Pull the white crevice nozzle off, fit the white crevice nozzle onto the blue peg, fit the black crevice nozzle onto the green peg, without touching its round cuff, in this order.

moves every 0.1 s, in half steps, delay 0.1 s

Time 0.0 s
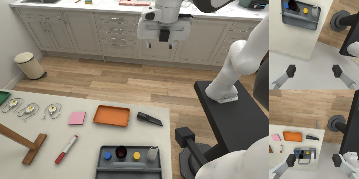C550 R527579376498600498600502496080e646530398 L526579249498600502598501520080e647535255

hold
R500500500500486500500
R500500500500466500500
R500500500501446502500
R500500500501426502500
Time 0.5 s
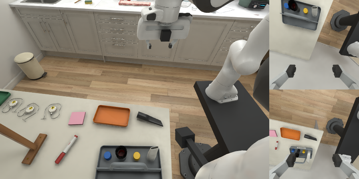C550 R527579376498600498599502514080e646530398 L526579249498600502598501520080e647535255

R500500500501416502500
R500500500503414501500
R500500500504414502500
R500500500501414502500
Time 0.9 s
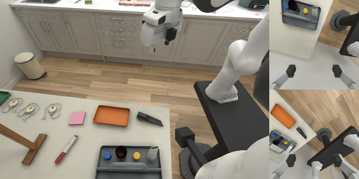C550 R527579376498600498570503571080e646530399 L526579249498600502598501520080e647535255

R500500500501420502500
R500500500501428502500
R501502494501442502500
R498506489502458503500
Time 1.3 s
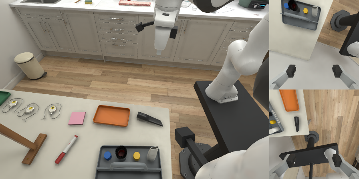C550 R527579375498600498517503598080e646530399 L526579249498600502598501520080e647535255

R497514476502466506500
R496520460501468509500
R493526445499468510500
R491532434498468511500
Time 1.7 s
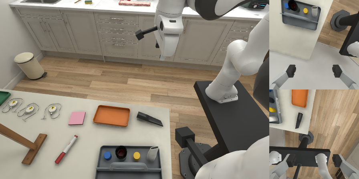C550 R526582369493600498489502599080e646530399 L526579249498600502598501520080e647535255

R491536430497468514500
R491534427497466514500
R492536424496466512500
R491538423494468513500
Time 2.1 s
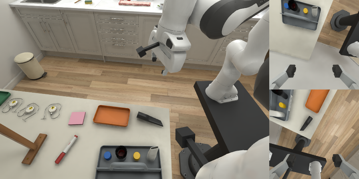C550 R524590353486599493463501593080e644530398 L526579249498600502598501520080e647535255

R492538424493468514500
R492536424491468513474
R491538423492468510500
R491538423490468511500
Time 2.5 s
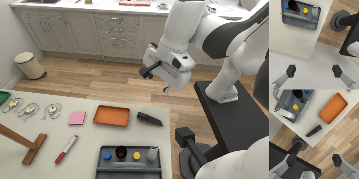C550 R522598336480597484441501581080e639531396 L526579249498600502598501520080e647535255

R490538425490468511500
R492538429490466511500
R492536429489466509500
R493536433488468508500
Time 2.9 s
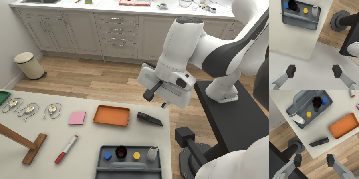C550 R520606320479594473422500563054e631533395 L526579249498600502598501520080e647535255

R492536436488468508500
R493534441487468509500
R494532447485468507500
R496530450486468504500
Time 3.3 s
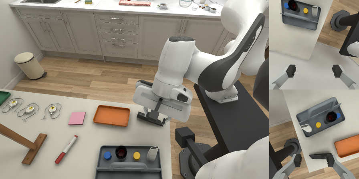C550 R519614306482590460409500541054e621537393 L526579249498600502598501520080e647535255

R496530457486468504500e452524507
R498530463486468504500
R496526472487470501500
R498520478487472501500
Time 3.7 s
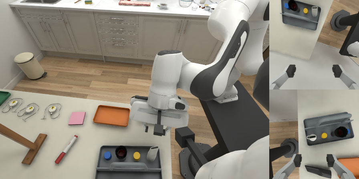C550 R518620298490586449402500519054e611542393 L526579249498600502598502520080e647535255

R499516487489478502500
R500510493493488500500
R500506496497494499500
hold
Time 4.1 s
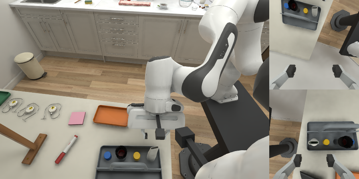C550 R518623294498582443400500503054e605546395 L526579249498600502598501520080e647535255

hold
R502500499
R500504496
R499512491
R500522486
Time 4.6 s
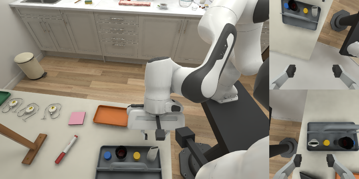C550 R518624293499582442400500502054e604546395 L526579249498600502598501520080e646535255

R501530480
R500536474
R499538472
R499532479
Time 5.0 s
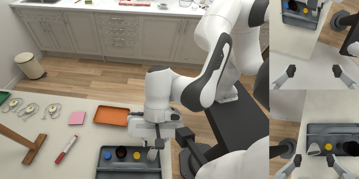C550 R518630289499582442400500502054e600550392 L526579249498600502598501520080e647535255

R501524483500500500460
R501514490500500500460
R500506496500500500460
R500502500
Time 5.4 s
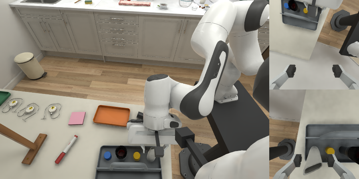C550 R518636285499582442400500501054e597553390 L526579249498600502598501520080e647535255

R499502498500500500460
R500502500500500500470
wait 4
R500498500
R500492500
R500482500
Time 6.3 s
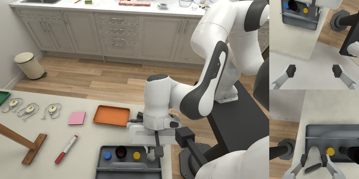C550 R518636285499582442400500501029e597553390 L526579249498600502598501520080e646535255

R500468500
R500456500
R500450500
R500462500
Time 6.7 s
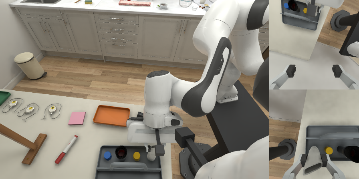C550 R518630285499582442400500502029e599551390 L526579249498600502598501520080e646535255

R500478500
R500488500
hold
hold
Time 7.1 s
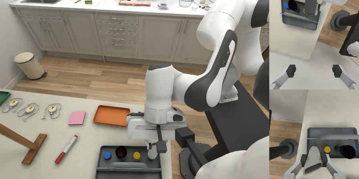C550 R518624285499582442400500501029e601549391 L526579249498600502598501520080e646535255

hold
R493500507500502500500
R482500516500506500500
R463498531500510500500
R446496542500512500500
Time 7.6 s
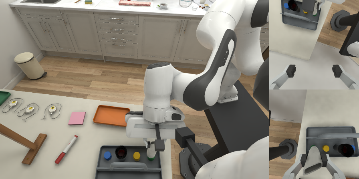C550 R516624287498582443400500504029e601549391 L526579249498600502598501520080e646535255

R430496550498516501500
R420496549498520501500
R412498540500522500500
R409500525500522500500
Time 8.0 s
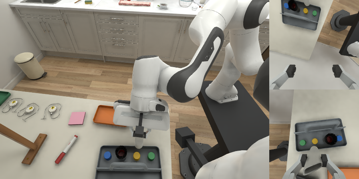C550 R504623296492581443401500513029e598552393 L526579249498600502598501520080e647535255

R409504506500522500500
R412504485498522501500
R421508463499520503500
R434508449499518503500
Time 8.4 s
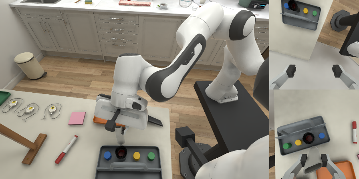C550 R482623299483582445405501532029e589563388 L526579249498600502598502520080e647535255

R454508444499516503500
R469508451499512503500
R485506465499506503500
R493502481
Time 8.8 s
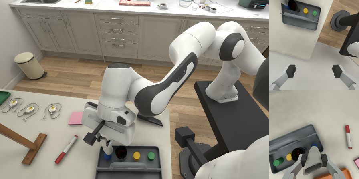C550 R470625289476582447409501542029e584578377 L526579249498600502598502520080e647535255

R497498492500502500500
hold
R502502499500500500500
hold
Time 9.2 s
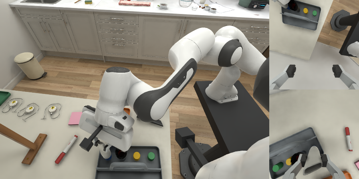C550 R469625286475582448410500544029e584582374 L526579249498600502598501520080e647535255

hold
R499502498
R499506498
R500514500
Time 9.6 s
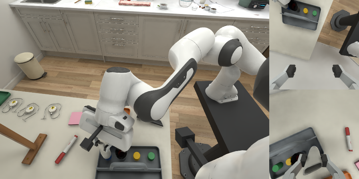C550 R469626286475581448410500544029e584581375 L526579249498600502598501520080e646535255

R500516500
R500518500
R500518500
R500520500
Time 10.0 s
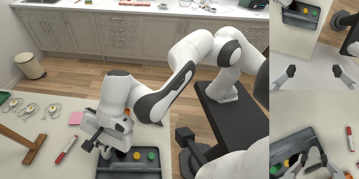C550 R469629286475581448410500543029e583582374 L526579249498600502598501520080e646535255

R500524500
R500526500
R500530500
R501524502500500500500
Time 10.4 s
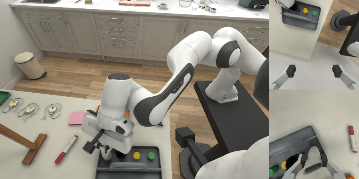C550 R469632286475581448410500544029e583584374 L526579249498600502598501520080e646535255

R501524502
R500516500
hold
hold
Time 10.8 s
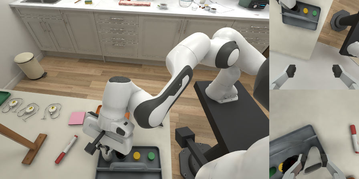C550 R469636286474581447410500544029e582584375 L526579249498600502598501520080e647535255

R500504500500500500524
R500502500
hold
hold
hold
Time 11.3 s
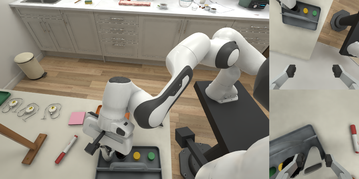C550 R469636286474581447410500544053e582584375 L526579249498600502598501520080e646535255

hold
hold
hold
R505494508502498499500
R510490520503496498500
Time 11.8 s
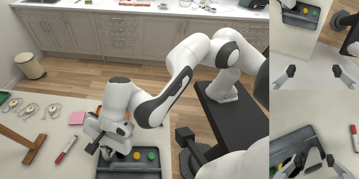C550 R469636286474581447410500544053e582584375 L526579249498600502598501520080e646535255

R517484530506492498500
R525486536511484495500
R532486539516478495500
R535490537519472493500
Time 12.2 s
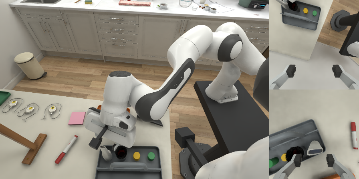C550 R473633292479584450407499537053e584577379 L526579249498600502598501520080e646535255

R540496533521470491500
R542498535522470493500
R546500535523470495500
R549502533524470497500
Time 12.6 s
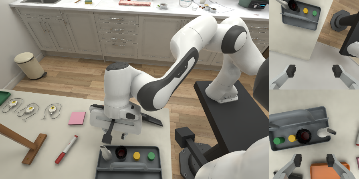C550 R481632300493591460401499516053e586570383 L526579249498600502598501520080e646535255

R551506531522470498500
R550506534523470499500
R552508533523470499500
R554510532523472502500
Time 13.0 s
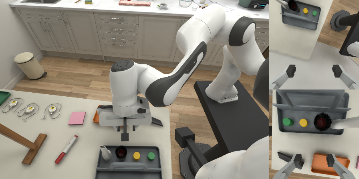C550 R492633307501597475400499493053e591563385 L526579249498600502598501520080e646535255

R554512532522472505500
R554514532522470505500
R554514529522470505500
R553516528520470506500
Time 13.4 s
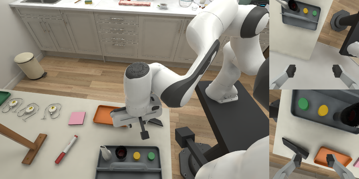C550 R504636314501600492404499471053e598554387 L526579249498600502598501520080e646535255

R552516526522470508500
R551516527521472510500
R548518526519472511500
R545518526519472511500
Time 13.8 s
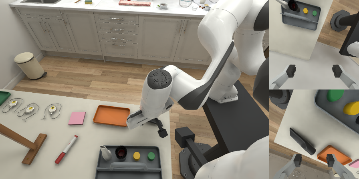C550 R516639320495600507414499450053e606547387 L526579249498600502598501520080e646535255

R543520522519472511500
R541518519518470513500
R535518518516470514500
R531520518514472515500
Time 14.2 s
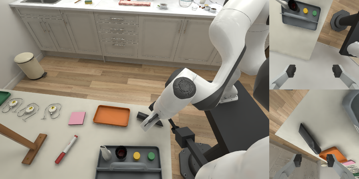C550 R524643325484597517425499434053e614541388 L526579249498600502598501520080e646535255

R527520516515472516500
R523520514514472517500
R518520510512472519500
R511518510511472517500
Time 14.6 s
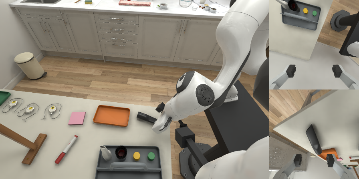C550 R531648329465591523444500417053e619539388 L526579249498600502598501520080e646535255

R507516507511472517500
R502514506508476516500
R501510502505484511500
R498506501502490506500
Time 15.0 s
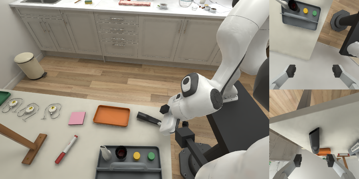C550 R533651330451584521461500408053e620538388 L526579249498600502598501520080e646535255

R500502500
hold
R500500500
hold
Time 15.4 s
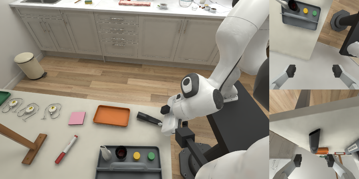C550 R533652331446582518467500405053e620538388 L526579249498600502598501520080e647535255

R498502501
R497506502
R492512503
R486520504
R480530506
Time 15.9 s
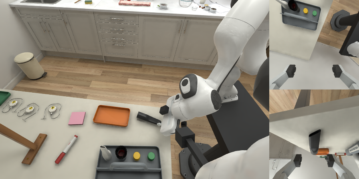C550 R532654331446582518467500406053e619539388 L526579249498600502598501520080e647535255

R475536509501500502500
R476538511
R481532507500500500500
R486524504500500500460
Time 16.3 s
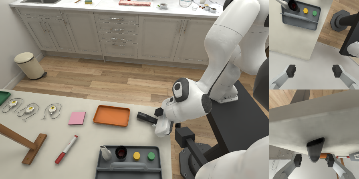C550 R527661333446582519467500406053e612543387 L526579249498600502598501520080e647535255

R489514502500500500460
R497508502500500500460
R498502501500500500460
R500500500500500500468
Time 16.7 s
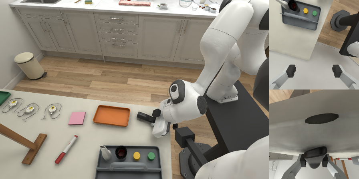C550 R525665334446582519467500406031e609545386 L526579249498600502598501520080e647535255

hold
hold
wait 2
R501492497499502498500
R500480493497504495500
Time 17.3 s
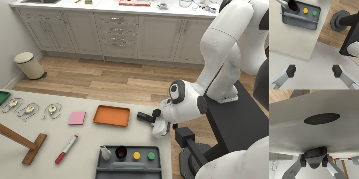C550 R525664334446582519467500406031e609545386 L526579249498600502598501520080e646535255

R500468488495508489500
R499460484493512481500
R499458477489516476500
R499460472487520473500
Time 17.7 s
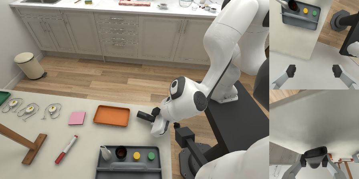C550 R525657331457588519460500408031e611543387 L526579249498600502598501520080e646535255

R499462469487522473500
R498462468484522472500
R500462462483520473500
R497464462481520474500
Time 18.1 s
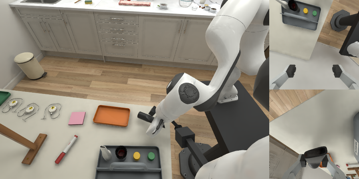C550 R524648324479597514445500416031e611543389 L526579249498600502598501520080e647535255

R497468459481520474500
R495468458479520475500
R494470457479520478500
R493470459479520478500
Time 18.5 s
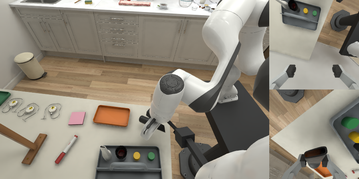C550 R524641314499600501433500426031e607545389 L526579249498600502598501520080e647535255

R495472458478520476500
R492474458476522477500
R492476458475522480500
R491478460474520481500
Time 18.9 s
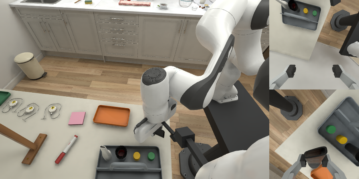C550 R523635305515597483422501437031e602549389 L526579249498600502598501520080e647535255

R494480461472520482500
R492484462473520484500
R492484465473520484500
R493488467471520485500
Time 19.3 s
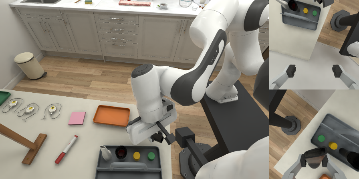C550 R521631296523589461413501450031e598552391 L526579249498600502598501520080e647535255

R493490471470522486500
R494494473471522488500
R493496478471520488500
R494498480469520489500
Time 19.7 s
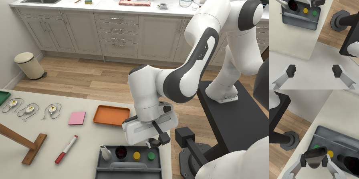C550 R520628289524576439407501464031e595555394 L526579249498600502598501520080e647535255

R495502484469522492500
R497504488470522493500
R497506492472518494500
R495508496475516495500
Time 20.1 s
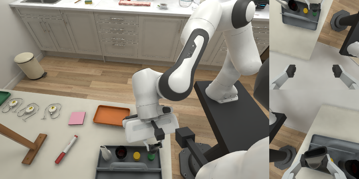C550 R519629286517558420402500480031e592557399 L526579249498600502598501520080e647535255

R498506497481512496500
R500504500489508498500
R500502500494504499500
hold
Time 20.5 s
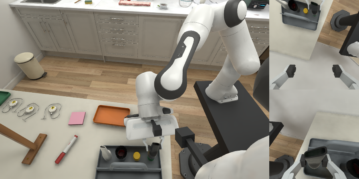C550 R518630286511548413401501488031e589560404 L526579249498600502598501520080e647535255

hold
hold
R500502500
R500508500
R500514500
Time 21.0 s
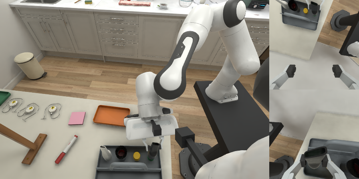C550 R518630286511547413401501488031e589560404 L526579249498600502598501520080e646535255

R500516500
R500518500
R500520500
R500522500
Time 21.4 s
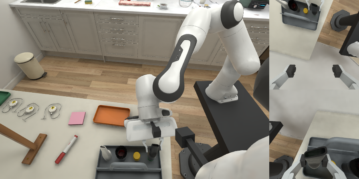C550 R518634286511547413401501488031e588562404 L526579249498600502598501520080e647535255

R500522500
R500524500
R500528500
R500522500
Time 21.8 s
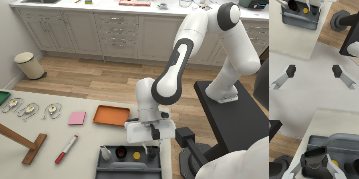C550 R518638286511547413401501488031e586564404 L526579249498600502598501520080e647535255

R500518500
R500510500
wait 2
R500504500500500500523
R500502500
hold
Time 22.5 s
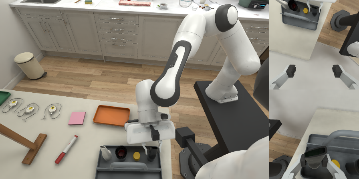C550 R518641286511547412401501488031e585566404 L526579249498600502598501520080e647535255

hold
hold
hold
hold
hold
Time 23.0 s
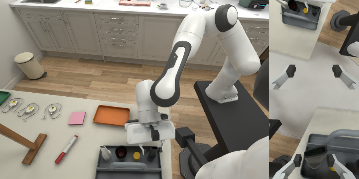C550 R518641286511547412401501488054e585566404 L526579249498600502598501520080e647535255

R498494508
R497486518
R496472531
R495458541
R494442549
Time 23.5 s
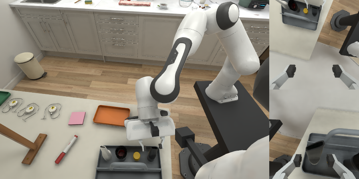C550 R518638289511547412401501488054e587563407 L526579249498600502598501520080e646535255

R493432552
R493434545
R496442534
R497458521
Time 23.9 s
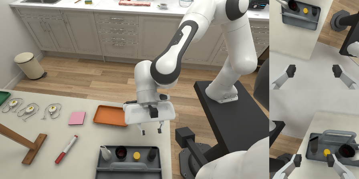C550 R516624300511547412401501488054e594554412 L526579249498600502598501520080e646535255

R499472513500498500500
hold
R498496501
hold
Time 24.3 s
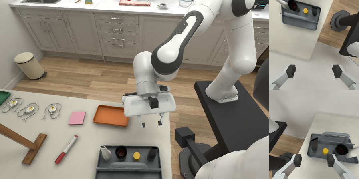C550 R516618303511547413401501488054e598551414 L526579249498600502598501520080e646535255

R500500500
hold
hold
hold
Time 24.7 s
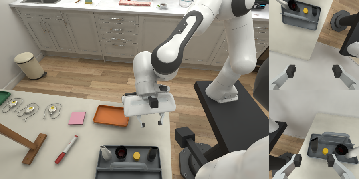C550 R516618303511547413401501487054e598551414 L526579249498600502598501520080e647535255

hold
hold
hold
hold
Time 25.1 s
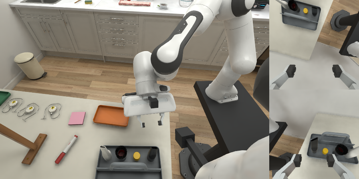C550 R516618303511547413401501487054e598551414 L526579249498600502598501520080e647535255

done
